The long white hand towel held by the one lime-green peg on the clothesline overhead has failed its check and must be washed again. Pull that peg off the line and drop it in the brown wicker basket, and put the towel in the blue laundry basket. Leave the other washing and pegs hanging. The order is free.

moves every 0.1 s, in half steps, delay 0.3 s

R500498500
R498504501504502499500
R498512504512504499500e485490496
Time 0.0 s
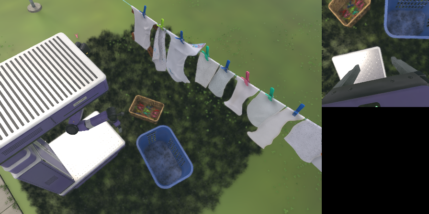C561 R421947446500600500569500428110e344908427

R499518508519504499500e474488499
R500522513525506497500
R499522516530510493500
R501518519533512491500
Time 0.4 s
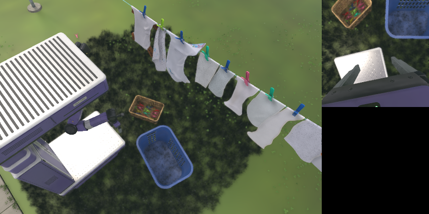C561 R421949447500600506568504427110e342907427

R507512520533512488500
R511508522531512485500
R513502520530512483500
R517496520529512481500
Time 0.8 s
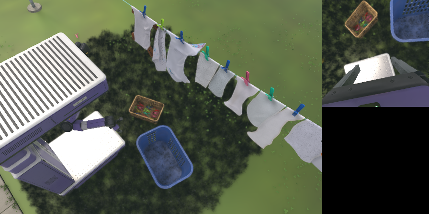C561 R421954450506597526564516425110e334906432

R521490519527512480500
R523486518527514480500
R525480517526514478500
R529476516523514478500
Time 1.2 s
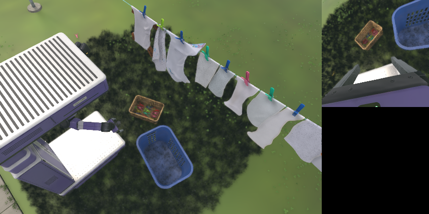C561 R425955455523585548559527424110e328906441

R530472513522514476500
R531468512523512473500
R532466509521512475500
R533462508521514475500
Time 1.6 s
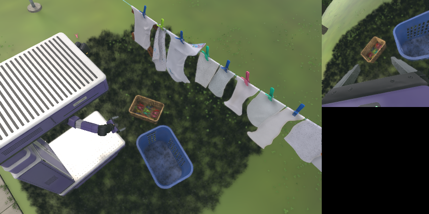C561 R431950459542569559556532423110e324908449

R535456507520514473500
R535452504519514471500
R535450504517514470500
R535446504516514471500
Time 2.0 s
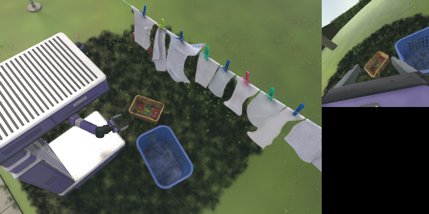C561 R437944460558551563555533423110e323909458

R534442502516514471500
R531440502515512469500
R531436502515512469500
R532432503515512469500
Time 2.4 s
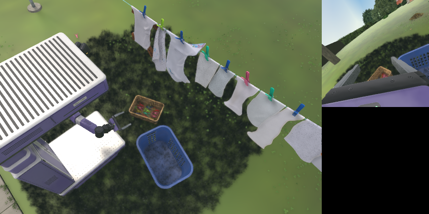C561 R446931461575525561553531421110e324912467

R529428506515510466500
R526426505515510466500
R525422507513510468500
R523418511513508468500
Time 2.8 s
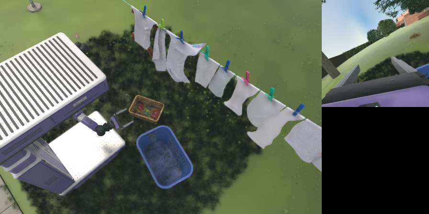C561 R453917462584500555553527419110e327914474

R520414513513508468500
R515412514512508466500
R512410516512506466500
R507408520512504466500
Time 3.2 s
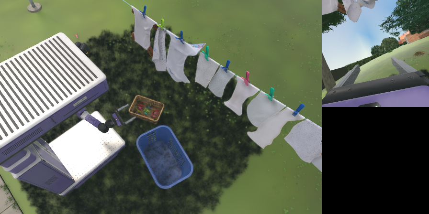C561 R458902463584477549553522418110e332917481

R502404523512502466500
R497402522512502466500
R489402526511502464500
R485402526512500466500
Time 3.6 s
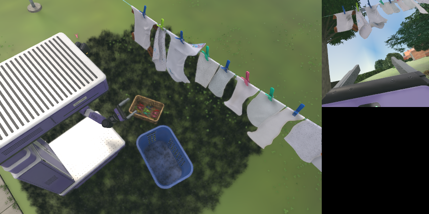C561 R461879468575448541555515418110e337919485

R477402529514498465500
R471404529514498465500
R466412525513498468500
R464420522511496472500
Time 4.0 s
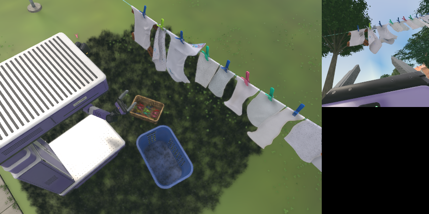C561 R459860473562430535557509418110e343921488

R469436518509496478500
R475454513507498482500
R485474506
R494490502502500496500
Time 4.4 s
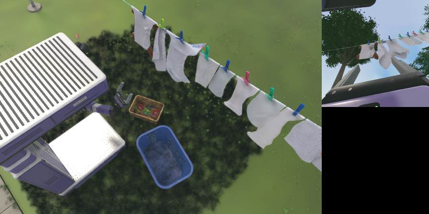C561 R452840479541414529560502420110e348923490

hold
hold
hold
R500496500
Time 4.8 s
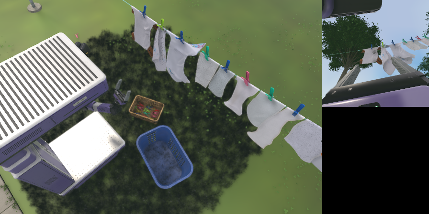C561 R448834481534409526561500420110e350923491

R500492500e498494491
R499486498e498486491
R500478497e500480497
R502472499e500474500
R500468500e500466500
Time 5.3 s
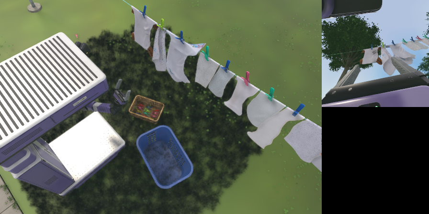C561 R448833481534409526561500421110e349923490

R500462500e500462500
R500456500e502460499
R499450498e504460499
R499450498e504460499
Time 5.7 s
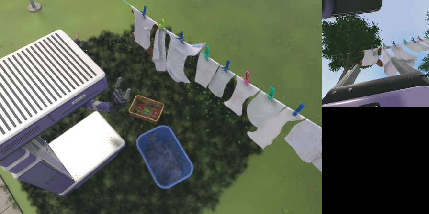C561 R448828481534409526561500421110e349917489

R500454500e502460499
R500456500e502460499
R500458500e500460500
R500460500e500460500
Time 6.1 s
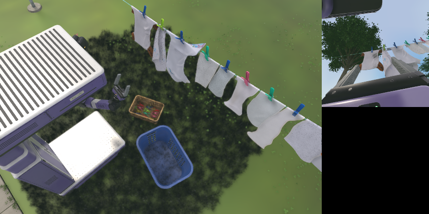C561 R448817481534409526561500420110e350909489

R500462500e498460501
R499460498e500460500
R499458498e500460500
R500458500e500460500
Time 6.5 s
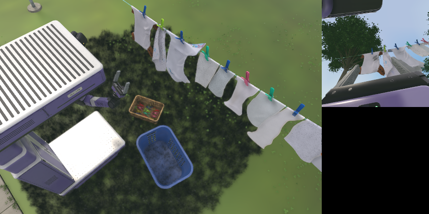C561 R448807481534409526561500420110e350900489

R500460500e500460500
R500458500e500460500
R499458498e500460500
R499460498e500460500
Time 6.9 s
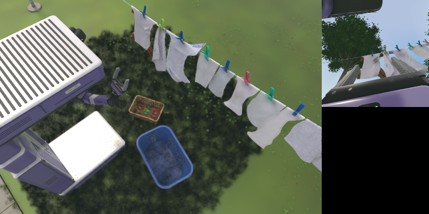C561 R448798481534409526561500420110e350891489

R500462500e500460500
R500460500e500460500
R500460500e500460500
R499456498e502460499
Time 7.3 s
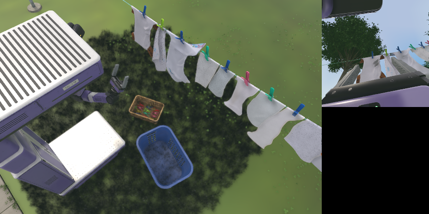C561 R448789481534409526561500420110e350882489

R499456498e502460499
R500460500e501460502
R502462499e501460502
R502460499e500460500
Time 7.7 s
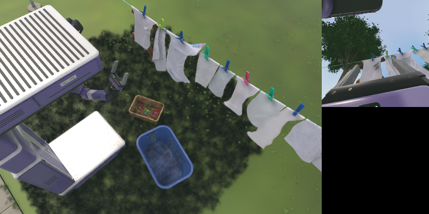C561 R448780481534409526561500421110e350873489

R499456498e502460499
R499458498e500460500
R500458500e500460500
R500460500e500460500
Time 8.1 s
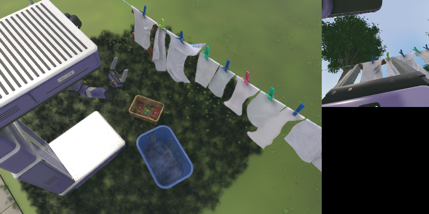C561 R449771481534409526561500420110e350864489

R500460500e500460500
R499458498e500460500
R499458498e500460500
R500460500e500460500
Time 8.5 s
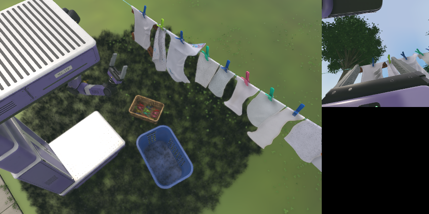C561 R448763481534409526561500420110e350855489

R500458500e500460500
R500460500e500460500
R499458498e502460499
R499460498e500460500
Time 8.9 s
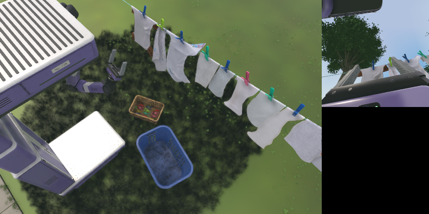C561 R448754481534409526561500420110e350846489

R500458500e500460500
R502460499e500460500
R500460500e500460500
R499464498e498460501
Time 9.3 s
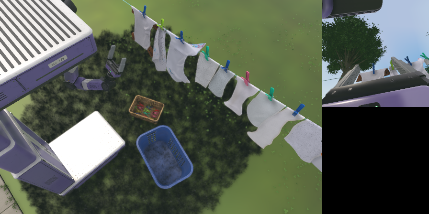C561 R448745481534409526561500421110e350837489

R499470498e497460502
R500478500e497468502
R500484500e500482500
R499488498e502492499
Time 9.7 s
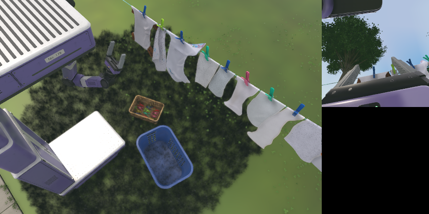C561 R448737481534409526561500421110e350828489

hold
hold
R502498499
hold
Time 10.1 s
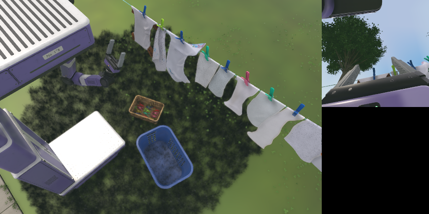C561 R448734481534409526561500421110e349824490

hold
R519486499496500505460
R542474496493500510500
R564462495492502513500
R581454495489504516500
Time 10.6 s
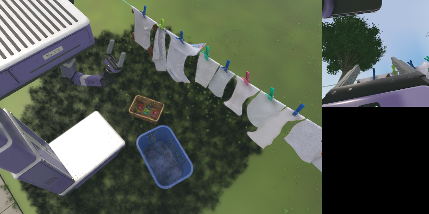C561 R449734481534409526561500420110e349824490

R590446493489506516500
R592440489492508513500
R589436486493514510500
R586434486495518506500
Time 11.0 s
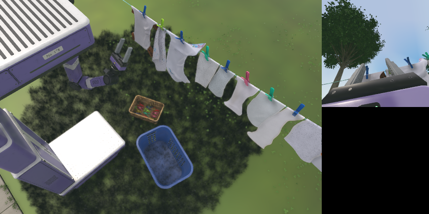C561 R464725480543416532559500420070e363828482

R584428485500522503500
R580424483502528499500
R566428486503532498500
R555434487506532498500
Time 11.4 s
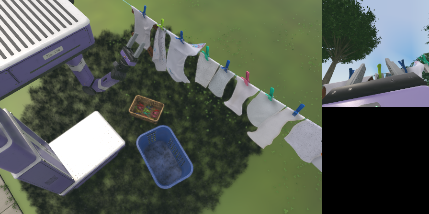C561 R484711477551420531550499414070e390828473

R538444491509530498500e563476525
R525458494508526501500e547482550
R518466497508524501500
R516470498509524506500
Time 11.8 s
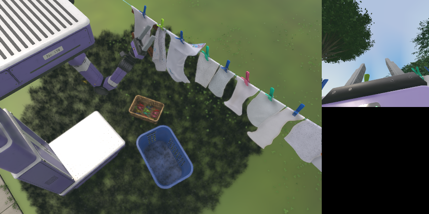C561 R498695474554418516529501404070e412822470

R513472500511522512500e531476592
R511476502512522513500e525472594
R510478503515522516500e521464606
R506482508518522524500e517452624
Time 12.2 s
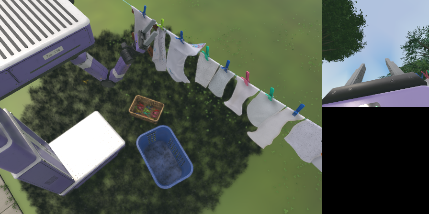C561 R502688474558418500512508401070e421818483

R504488509517518530500e512440630
R503492510518516531500e505430628
R502496513518514534500e499424620
R501500514518510534500e495418611
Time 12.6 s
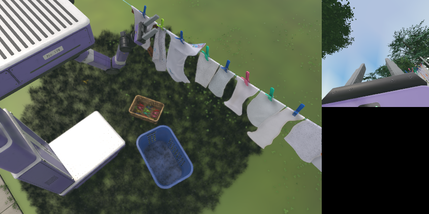C561 R504684475568429482494519402070e426810506

R501502512515508534500e490412604
R501504512515508534500e486406595
R499506516516506535500e481404586
R497508517516506535500
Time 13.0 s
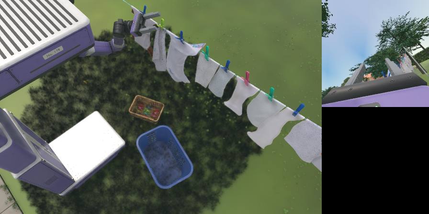C561 R505684478579448469481528406070e427794531

R500506513514504532500
R498504511513502528500
R499504508509502523500
R498504507507502520500
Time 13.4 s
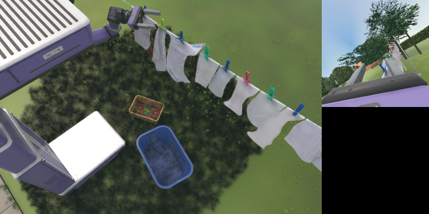C561 R505686482588477460468532411070e423774550

R499504506509502518500
R499504508507502517500
R498504507507502517500
R498504507507502517500
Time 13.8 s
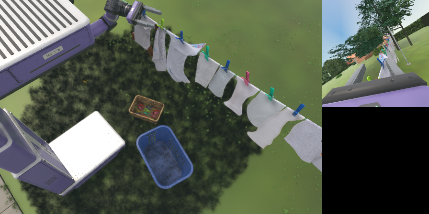C561 R505687484590495457461532414070e420759559

R498504507507502517500
R499504508507500517500
R498504507507500517500
R498504507507502517500
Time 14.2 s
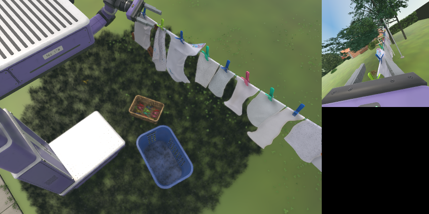C561 R504689486590508456456532416070e417750562

R498504507507502517500
R498506507509500518500
R498506507509500518500
R498504507506500518500
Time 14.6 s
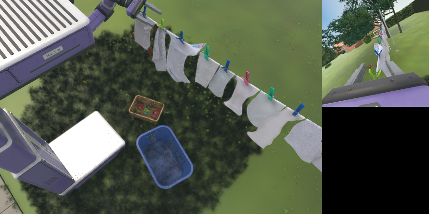C561 R504690488587524456451530418070e416741564

R498504507506500518500
R498504507507502517500
R498504507507502517500
R498504507507500517500e499464498
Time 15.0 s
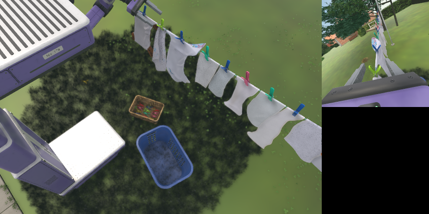C561 R504692490582538458446527420070e416732564

R498504507506500515500
R498504507505500514500
hold
R499498498501500502500
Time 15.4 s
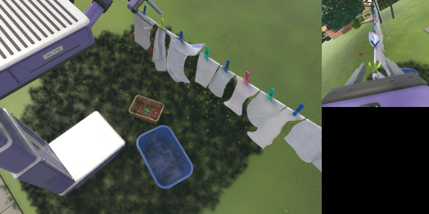C561 R503693492576550459442524422070e417724564

R499498498
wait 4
R499496496
hold
R499496498
hold
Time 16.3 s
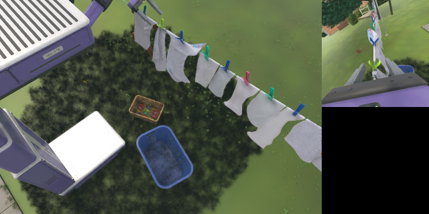C561 R503694493574554460441523423070e417721563

hold
R509510496500500500490
R520522493
R524526492
R524526492
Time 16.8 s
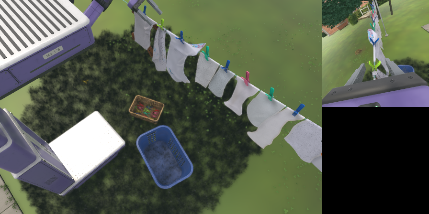C561 R503694493574554460441523423070e417720563

R521526492
R518522491
R518520494e503506498
R514516495e502504499
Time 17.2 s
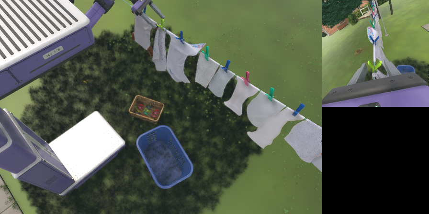C561 R508700492574554460441523423060e420725562

R508508497
R502500496500500500500
R499498498
hold
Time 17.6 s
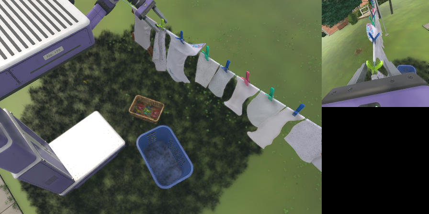C561 R512705491574555460441523423060e421727562

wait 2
R499498498500500500497
R499498498500500500496
hold
R499496498500500500497
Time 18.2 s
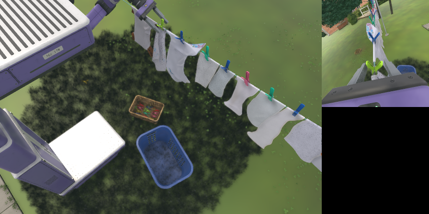C561 R513705491574555460441523423060e421727562

hold
R499498498500500500497
hold
R499498498500500500497
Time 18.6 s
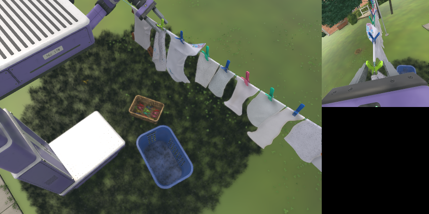C561 R513705491573555460441523423053e421727562

hold
R499498498500500500497
hold
R499498498500500500497
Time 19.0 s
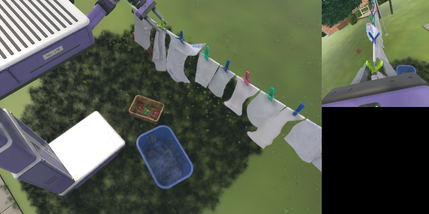C561 R513705491573555460441523423047e421727562

hold
hold
hold
hold
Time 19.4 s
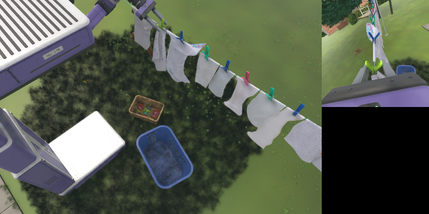C561 R513705491573555460441523423044e421728562

hold
hold
R498494497500500500496
R496488495500500500508
R495486494
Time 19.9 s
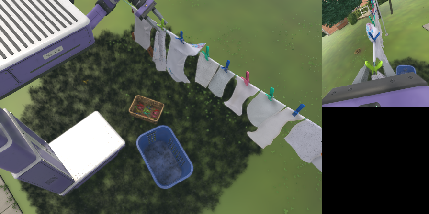C561 R513705491573555460441522423044e421728562

R495484494500500500508
R495484494500500500508
R494484492
R494482492500500500508
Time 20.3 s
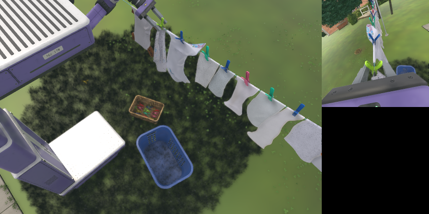C561 R512703490573555460441522423044e421726562

R494480492
R494480492
R495480494
R495480494500500500508
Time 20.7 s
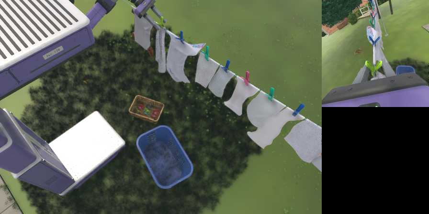C561 R511700489573555460441522422043e422724561

R494482492
R494482492502500499508
R495484494
R494486495500500500508
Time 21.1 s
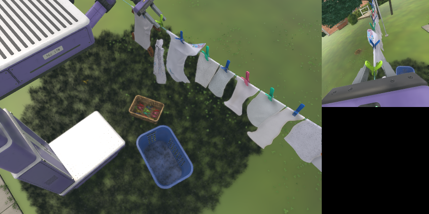C561 R510696488573555460441522422044e423720560

R495490496
R498494497500500500508
hold
R499498498500500500508
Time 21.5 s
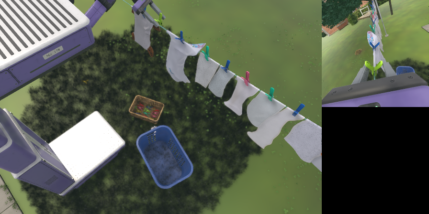C561 R509693487574555460441523423045e423718560

hold
R499498498500500500508
hold
R499498498500500500508
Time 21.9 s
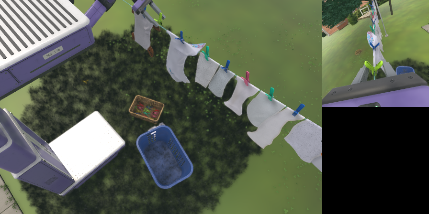C561 R509693487574555460441523423046e423717560

hold
R499496498500500500508
R498498497
R485504486501500502500
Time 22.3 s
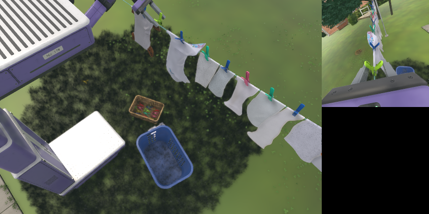C561 R509693487574555460441523423047e423718560

R468512474500502503500
R451526461499504508500e489500506
R439544455498504514500
R434562454496506518500
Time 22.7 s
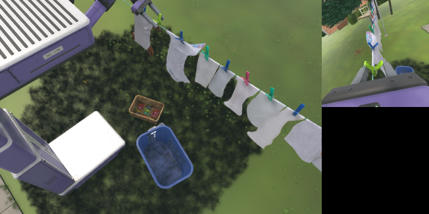C561 R507694485573555460441522423047e423717560

R433576460495508524500
R436584468495508526500
R441588474495506526500e488544511
R446594480495506524500e484550509
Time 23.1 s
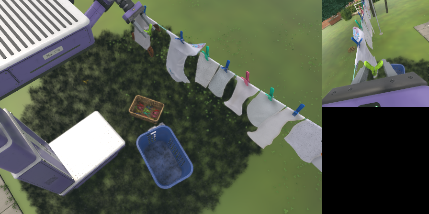C561 R494706476565562456436514424047e421720561

R449596485495506524500
R457596492495504524500
R460598497497502522500
R464600502497500520500
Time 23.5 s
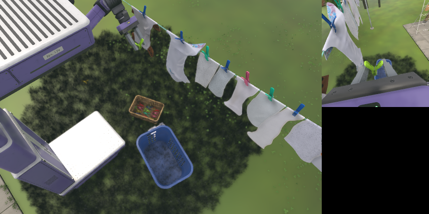C561 R481727471551571451432499427047e418730563

R468600507499500518500e464572502
R471600511500500517500e458572501
R475600513499498516500e455578496
R479602518500496513500e450582490
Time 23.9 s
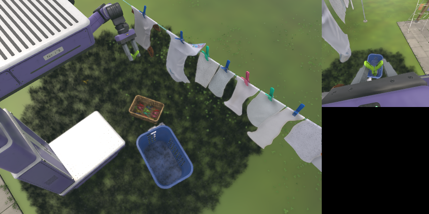C561 R473749471539576448432485428047e413747565

R484600522501494512500e445578486
R486598525501494512500
R490598530503494510500
R494598532503492508500
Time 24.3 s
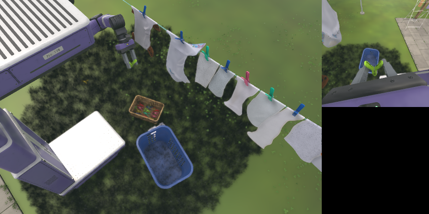C561 R467772475531579447435477427047e403765563

R496598535504490505500
R499596538505490504500e434552472
R503594540505488504500e440542472
R505594544507488502500e442540468
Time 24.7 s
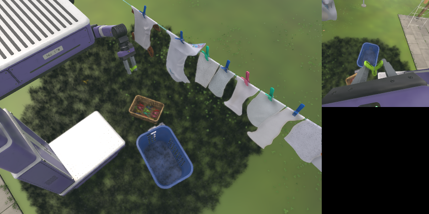C561 R466795481528581449441473424047e389782558

R507594547507488500500e445538466
R511592549507486500500e449532468
R512590550506486498500e457528469
R514588552508486497500
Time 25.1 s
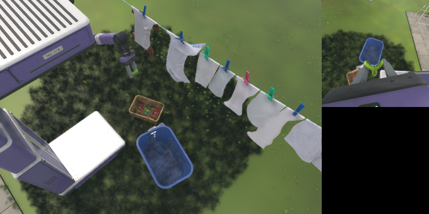C561 R466814490530583454448474419047e375793551

R515588554509484496500
R518586554509484496500
R520586557511484494500
R522584561510484493500
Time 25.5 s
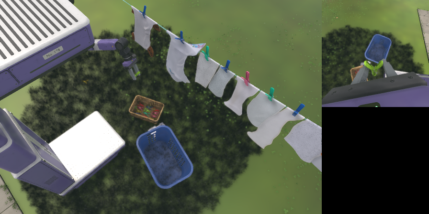C561 R470838503537585462457479412047e364800543

R522582561510482493500
R524582562511482492500
R525580564513482490500
R526578565513480490500
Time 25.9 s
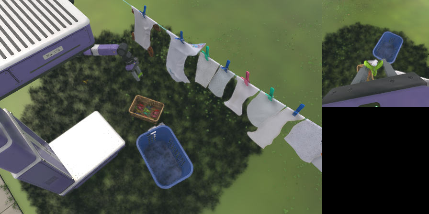C561 R474858516545585473467487406047e359805537

R529578566511480492500
R527576567513480490500
R528576569513480490500
R527574570513480490500
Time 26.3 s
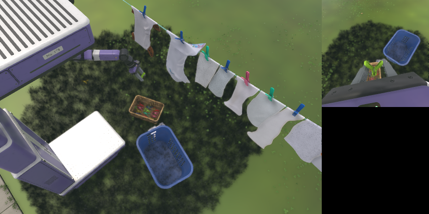C561 R480876530553584487480497402047e359810530

R527574570513480490500
R524566562511482492500
R516558553509484496500
R509550543507488500500
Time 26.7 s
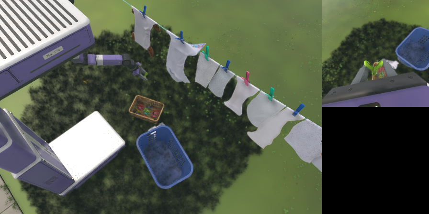C561 R486894546559580502494506400047e365816524

R505542534504492502500
R499534526501494504500
R495528516499496506500
R494516509
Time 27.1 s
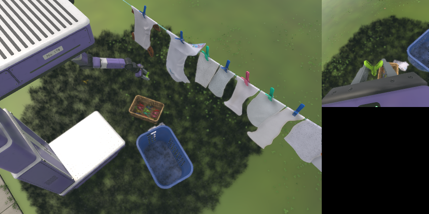C561 R489906556561579512504512401047e374818521

R498504501500500503500
hold
hold
hold
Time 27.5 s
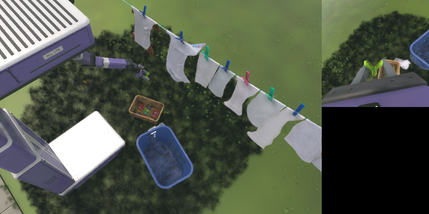C561 R488913560558581514506512401047e379817522

R500502500
R500508500e501510502
R500516500e497520500
R499526498e497530500
R499532498e497536500
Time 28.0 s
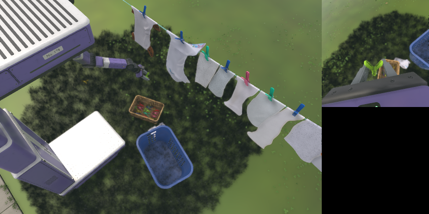C561 R488913560557581513506512401047e380817523

R500540500e500540500
R500546500e506540501
R500546500e506540501
R502544499e503540500
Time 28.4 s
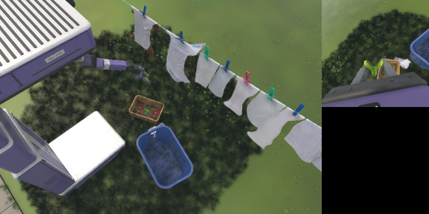C561 R488920560557581513506512401047e379823523

R499540498e500542500
R499538498e499542498
R500538500e500540500
R502536499e500540500
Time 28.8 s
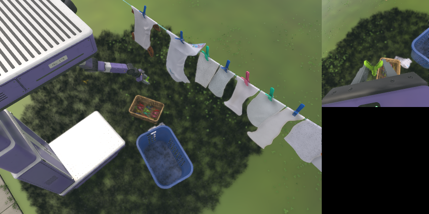C561 R488930560557581513506512401047e381832523

R500536500e499540498
R499536498e497540500
R499538498e500540500
R500538500e500540500
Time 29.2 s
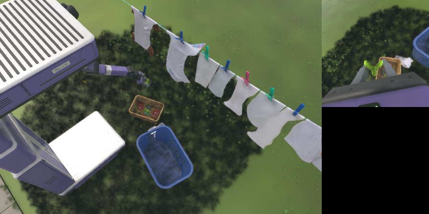C561 R488939560557581513506512401047e380841523

R502540499e500540500
R500538500e498542501
R500538500e497542500
R500538500e499542498
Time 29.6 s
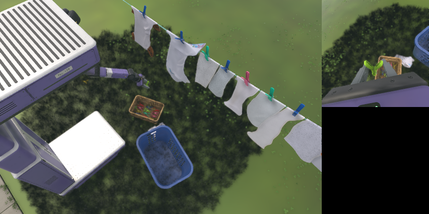C561 R488948560557581513506512401047e380850523

R499540498e500542500
R499540498e500542500
R500538500e500542500
R500536500e499542498
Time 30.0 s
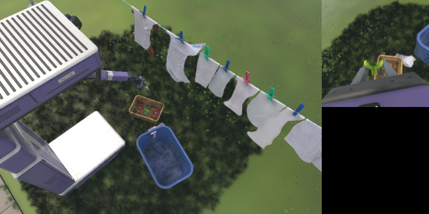C561 R488957560557581513506512401047e380860523

R500538500e500540500
R499538498e500540500
R500536497e500540500
R502536499e500540500
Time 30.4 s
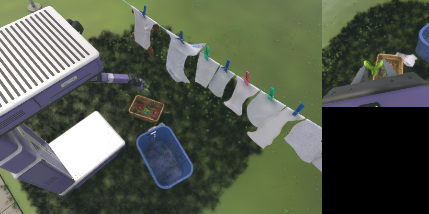C561 R488967560557581513506512401047e380869523

R500538500e500540500
R500536500e497540500
R500530500e494542499
R500522500e492534499
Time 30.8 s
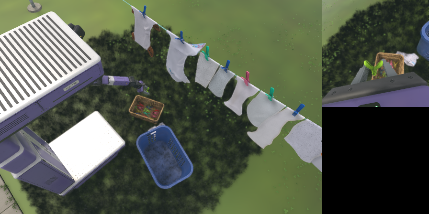C561 R488976560557581513506512401047e380878523

R499512498e496520501
hold
hold
hold
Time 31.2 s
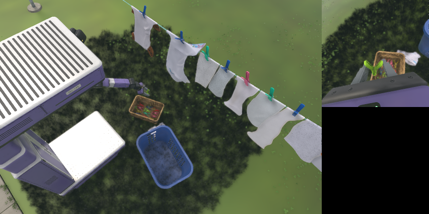C561 R488983560557581513506512401047e379887523

hold
R500500500
R500506500e502508499
R500514500e500518500
R500522500e499526498
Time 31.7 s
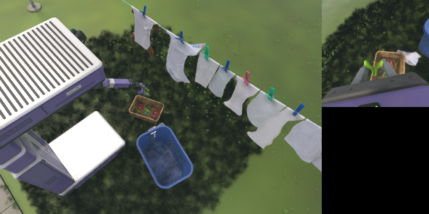C561 R488984560557581513506512401047e379887523

R500528500e499532498
R502538499e500538500
R502546499e503542500
R500550500e504542499
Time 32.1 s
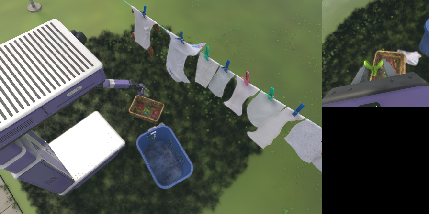C561 R488987560557581513506512401047e379891523

R500546500e503540500
R499542498e500540500
R499536498e497540500
R500536500e499540498
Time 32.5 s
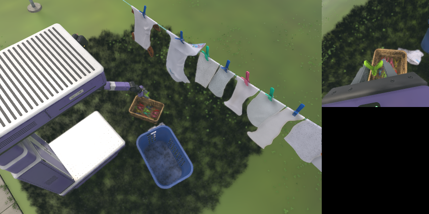C561 R488997560557581513506512401047e380900523

R500540500e500540500
R500542500e500542500
R500540500e500542500
R499538498e497542500
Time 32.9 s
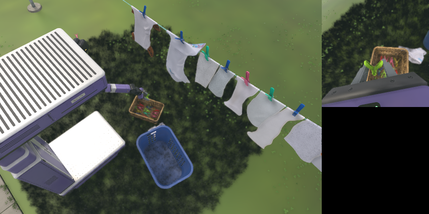C561 R488999560557581513506512401047e380909523

R500538500e499542498
R500538500e499542498
R500538500e500540500
R500538500e498540501
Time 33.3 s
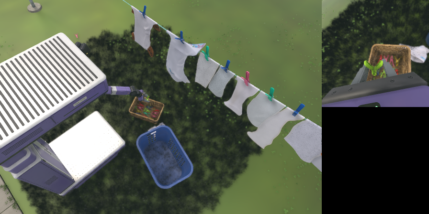C561 R488999560557581513506512401047e380918523

R500538500e498542501
R499540498e499542498
R499540498e502540499
R500538500e502538499
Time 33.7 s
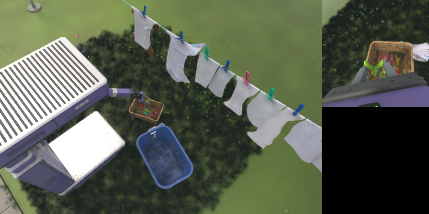C561 R488999560557581513506512401047e380927523

R500534500e500538500
R502534499e498538501
R500536500e498540501
R500540500e500542500
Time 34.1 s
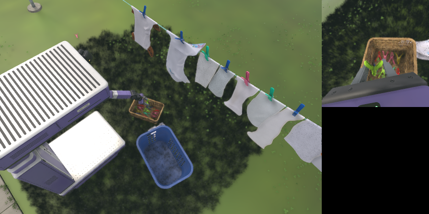C561 R488999560557581513506512401047e380937523

R500540500e500542500
R500538500e499542498
R500536500e497542500
R500532500e494542499
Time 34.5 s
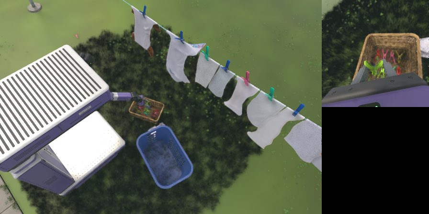C561 R488999560557581513506512401047e380945523

R500524500e493538500
R500516500e496524501
R500508500e500510500
hold
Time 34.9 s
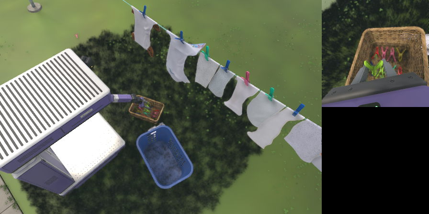C561 R488999560557581513506512401047e380955523

hold
hold
R498512497
R495524494
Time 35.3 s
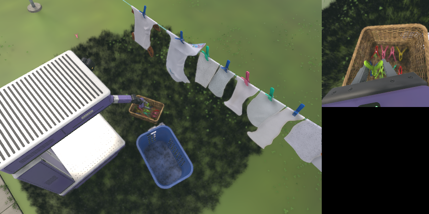C561 R488999560557581513506512401047e379958523

R493532490
R493534490
R496528491
R496518495
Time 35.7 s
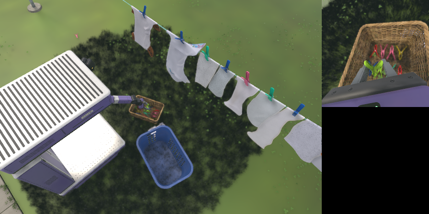C561 R487999559557581513506512401047e380959522

hold
R499500498
hold
hold
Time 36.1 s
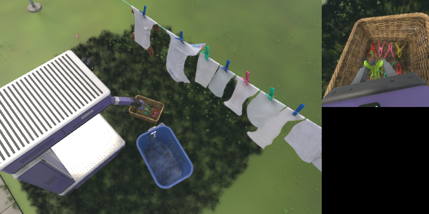C561 R486999557557581513506512401047e383959521

hold
hold
R501498502
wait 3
R500498500500500500525
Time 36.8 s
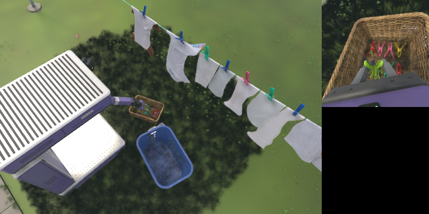C561 R486999557557581513506512401047e383959521

hold
hold
hold
hold
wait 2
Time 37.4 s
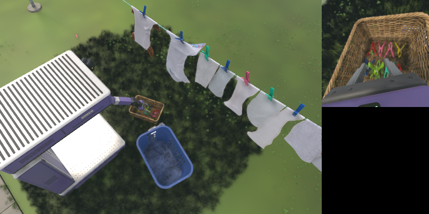C561 R486999557557581513506512401064e383959522

hold
R498478497500500500538
R495456494
R493434488499498498500
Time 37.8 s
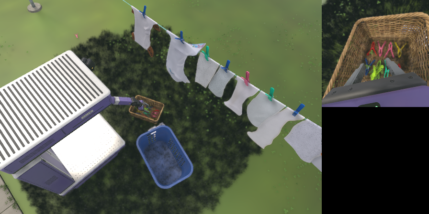C561 R486999557557581513506512401072e383959522

R494420475496496495500
R499418456495496494500e449514461
R505422436494496495500e459514458
R511438420495496494500e469516451
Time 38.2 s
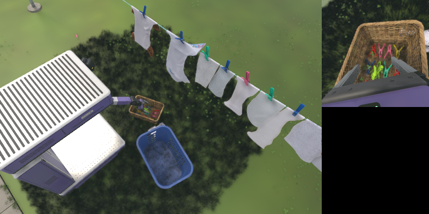C561 R486999556557581513506512401110e376961518

R514456408495496494500
R513476400496500495500
R513490396
R510502396503504500500
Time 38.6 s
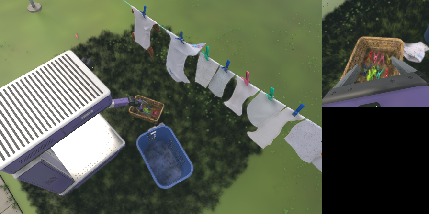C561 R486999543561578513510508401110e366964508

R505512396504508502500
R504522398504510505500
R503530400503512508500e519502506
R504542405500514513500e533502508
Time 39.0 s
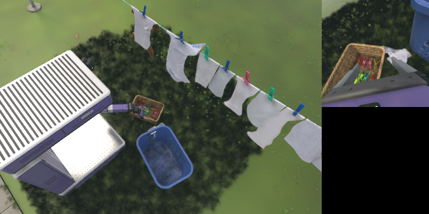C561 R488999520562577512510507401110e363966501

R508554417496514515500e545506494
R519562441491508514500e553510478
R525564467488502511500e555510460
R520552483489500506500e541508455
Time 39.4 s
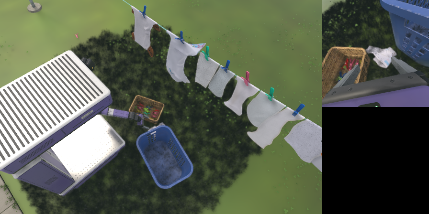C561 R489999501560580509502510401110e367967500

R511536494
R506518501
hold
hold
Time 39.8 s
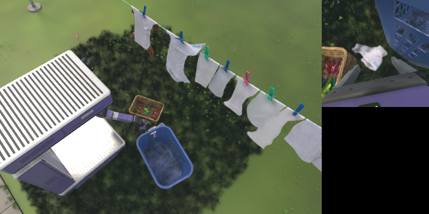C561 R493999489552585501497503400110e378969492

hold
hold
R500498503
hold
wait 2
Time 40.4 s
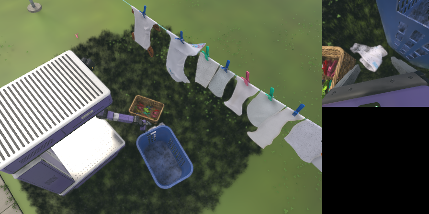C561 R494999489552585500497502400110e380969490

R508514501
R516530501500498500500
R520544500499494498500
R521556502499494498500
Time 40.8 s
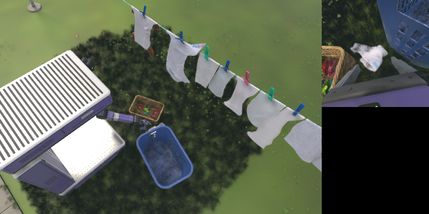C561 R495999490552585500497502400110e380969490

R522556499500494500500
R522546499500496500500
R518534501500496500500
R514524502
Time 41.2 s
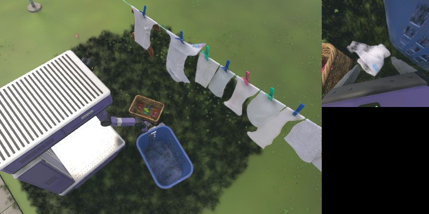C561 R499999489553585500500500400110e390969473

R508516501500498500500
R506510501
hold
hold
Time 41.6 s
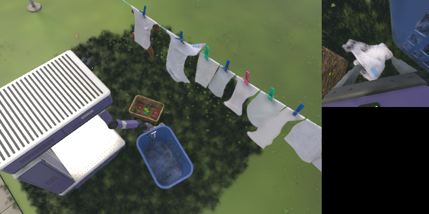C561 R503999490553585501502500400110e405965466

hold
R500498500500500500490
R500498500500500500490
R500498500500500500490
R500498500500500500490
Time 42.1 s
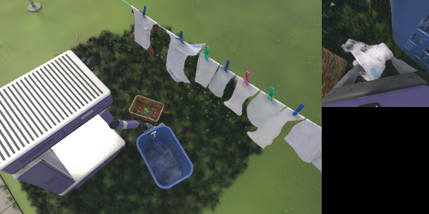C561 R503999489553585501502500400110e408965466

R500498500500500500490
R500498500500500500490
R500498500500500500490
R500498500500500500490
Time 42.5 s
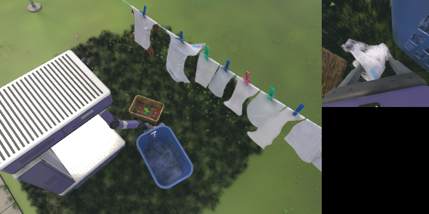C561 R503999489553585501502500400090e408965466

R500498500500500500490
R500498500500500500490
R500496500500500500490
R500496500500500500490
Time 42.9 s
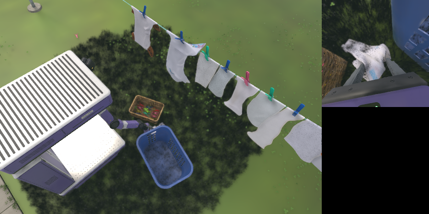C561 R503999490553585501503500400074e408965466

R500498500500500500490
R500498500500498500490
R500498500500498500490
R500498500502500499490
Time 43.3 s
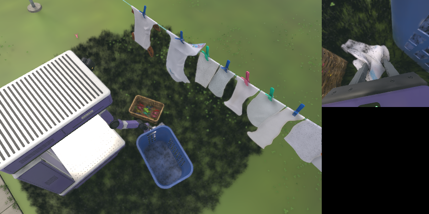C561 R503999489553585501502500400050e408965466

R500498500502500499490
R500498500500500500490
R501498502500500500490
R500498500500500500490
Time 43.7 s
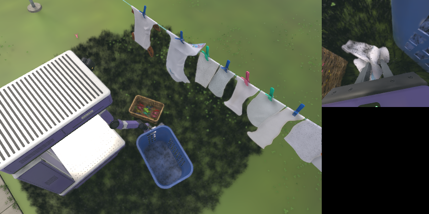C561 R503999489553585502503500400030e408965466

R500498500499500498490
R498498501500500500493
R498498501500500500494
R500498500500500500495
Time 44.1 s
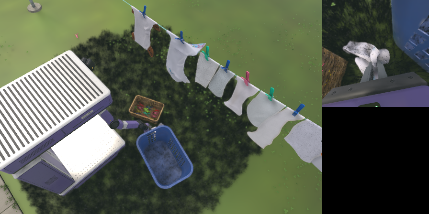C561 R503999489553585502503500400015e408965466

R500498500500500500495
R500498500500500500495
R500498500
hold
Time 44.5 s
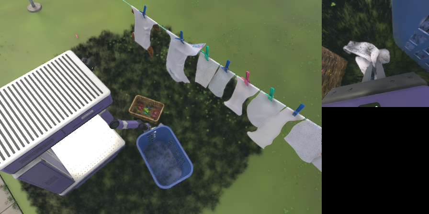C561 R503999490553585502503500400009e408965466

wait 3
R497478500
R494458502499502498500
R492440506496504498500e430520520
R491424512493506498500e422522545
R494410519489512496500e427518569
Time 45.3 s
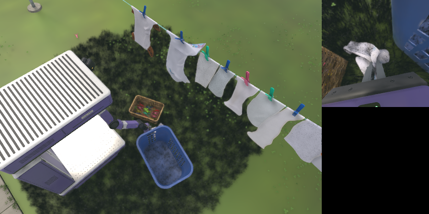C561 R503999490553585502503500400009e406965465

R495400526485518494500
R495394524484522495500
R499392516484524495500e481500531
R504392505488518494500e489498518
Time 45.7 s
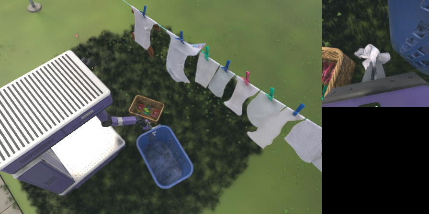C561 R501999492554584497500497400009e390969474

R505394494494512495500e485498521
R506396481500508497500e487498520
R507396475503504498500e491500512
R507396470504500499500
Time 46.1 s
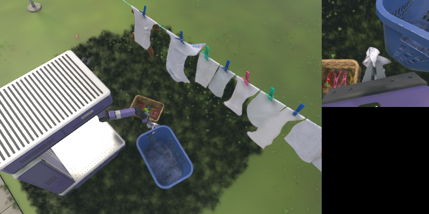C561 R501999496556580479484486402009e383970485

R506398468507498500500
R505400466509498498500
R505400469509498498500
R505398469507496500500
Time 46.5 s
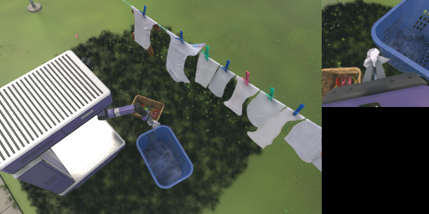C561 R503999491556580480481488403009e381970488

R503398470509496498500e547496416
R501398477509498498500e550490416
R500400483508498497500e553486421
R498412487505500496500e550484436
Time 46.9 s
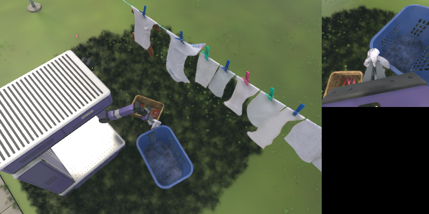C561 R504994484557581486484495402009e387970479

R495428494e543484453
R496444501500502497500e533486471
R495460504499502496500e521492482
R497480502500502497500
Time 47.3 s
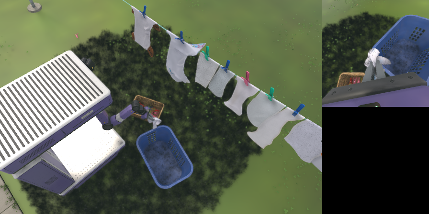C561 R503973480559580491485500401009e397967462

hold
hold
R500498500
hold
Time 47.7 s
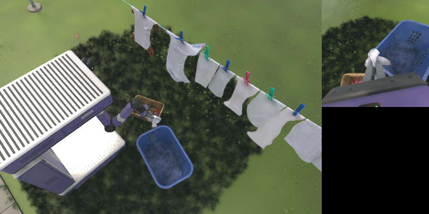C561 R502964480561579490484499401009e403965457

hold
R500498500502502499500
hold
hold
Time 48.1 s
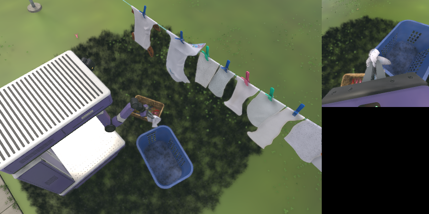C561 R502964480561579490484500401009e403965457

hold
hold
hold
hold
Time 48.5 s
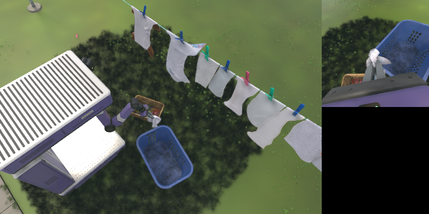C561 R502964480561579490483500401009e403965458

hold
hold
hold
hold
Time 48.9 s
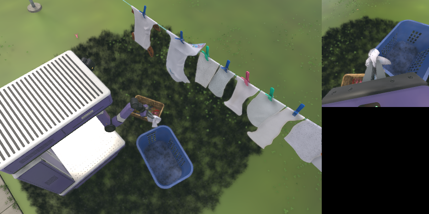C561 R502964480561579490483500401009e403965458

hold
hold
hold
hold
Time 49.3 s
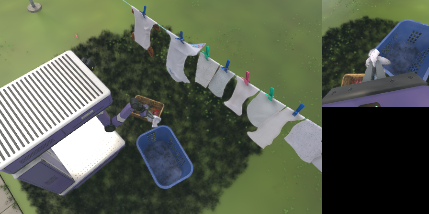C561 R502964480561579490483500401009e403965458

hold
hold
R507496482
R517496463500502500500
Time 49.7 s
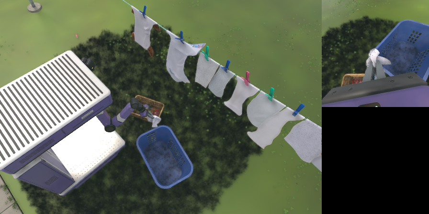C561 R502964480561579490483500401009e403965458

R524496445501504502500
R530496433503506500500
R537498418502506499500e507488470
R538502410500506500500e507488470
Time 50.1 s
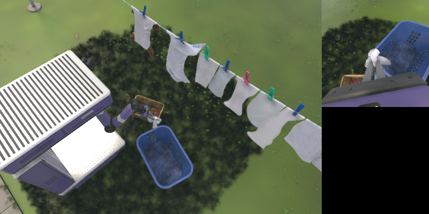C561 R504964477561579490483500401009e403964455

R540508406500508500500
R540514406
R538522407500506500500
R538532410500508500500e502490476
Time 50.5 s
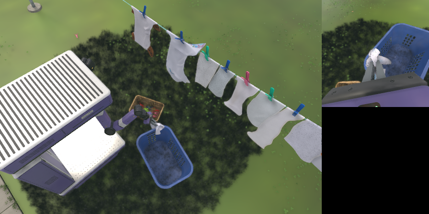C561 R512964459560579487479500402009e406961448

R534546415500508500500e498494487
R530558426500506500500e496496491
R525570437500506500500e494500495
R520582446e493504500
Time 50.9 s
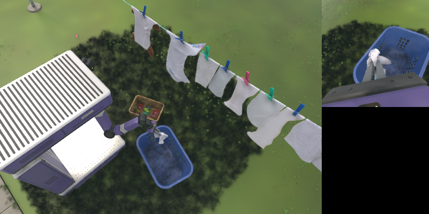C561 R521970438559579485475500403009e407958440

R513590458500504500500e492508509
R509596471501502502500e492508513
R504600482500502503500
R502602486
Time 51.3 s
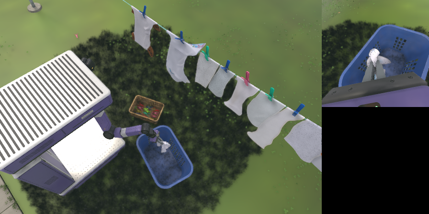C561 R527986423558580483471500404009e406957438

R502602486501502502500
R502600486501502502500e509500508
R500596487501502502500e516498508
R500592490
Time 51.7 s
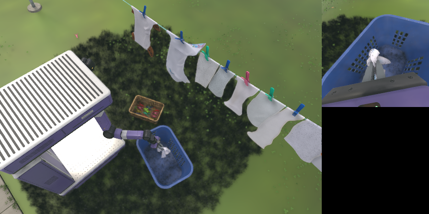C561 R528999417556581482470500405009e406958440

R501582494501502502500e523488491
R499574498e527484490
R499566496e529484496
R499558496e534486502
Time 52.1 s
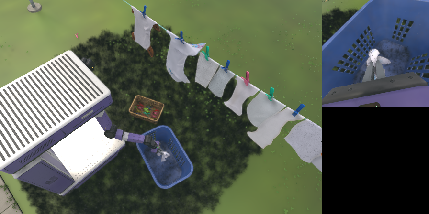C561 R529999413555582482469500405009e409957440

R499546498500500503500e531488505
R499530498
R498516501
hold
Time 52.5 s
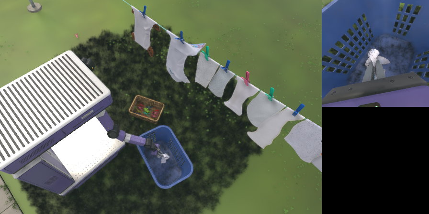C561 R529999413554582483469500405009e416954439

hold
R500496500502502499500
hold
R500496500500502500500
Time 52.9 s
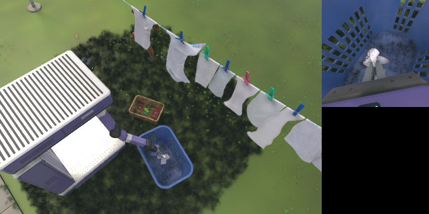C561 R529999412553583482469499405009e419952439

hold
R500498500
hold
hold
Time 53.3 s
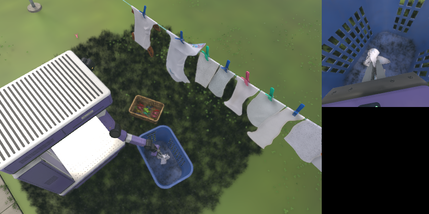C561 R529999412553583482469500405009e419952439

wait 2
R500496500500500500540
R500496500500500500540
R500498500500502500540
R500498500500502500540
R500498500500500500540
R500496500500500500536
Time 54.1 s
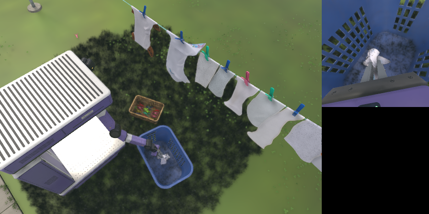C561 R529999412553583482469500405024e419952439

hold
hold
hold
hold
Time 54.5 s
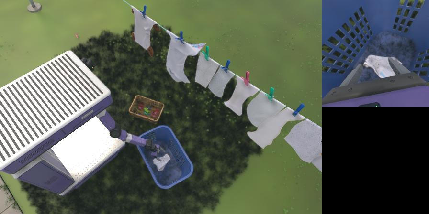C561 R529999412553583482468500405090e420952439

hold
R497486500
R496470501
R492444503
R489420506
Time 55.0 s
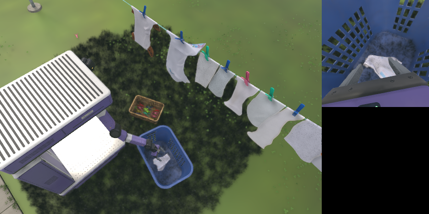C561 R529999412553583482468500405090e419952440

R487404502e450520500
R485398504e458516504
R485392504e468510501
R486392505e476504495
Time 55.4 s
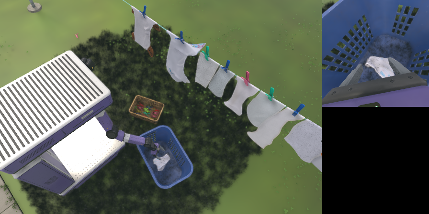C561 R527999413553583482468500405090e411956438

R486396505e486502491
R488400504e493498488
R490410503e498494487
R491424504e502492486
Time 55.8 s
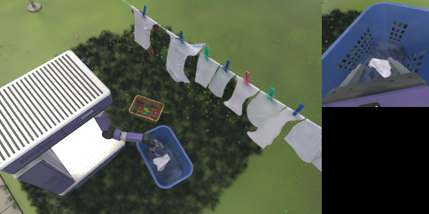C561 R524999414553583482468500405090e403958438

R492446503e502494489
R496464501
R498480501
hold
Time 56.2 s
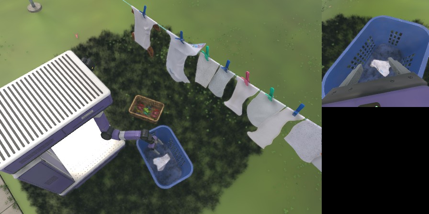C561 R521998415553583482468500405090e402958436

hold
hold
hold
hold
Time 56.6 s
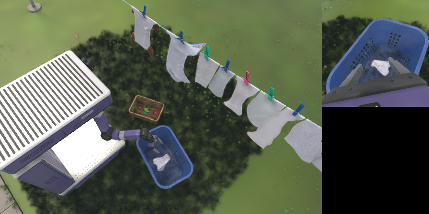C561 R521992415553583482468500405090e402957434

hold
hold
hold
hold
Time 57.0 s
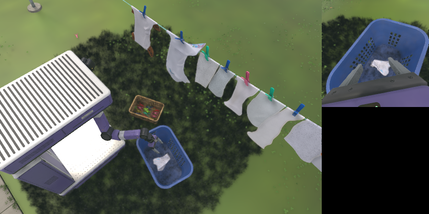C561 R521992415553583482468500405090e402957434

hold
hold
hold
hold
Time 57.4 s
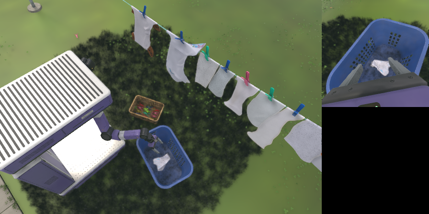C561 R521992415553583482468500405090e402957434

done
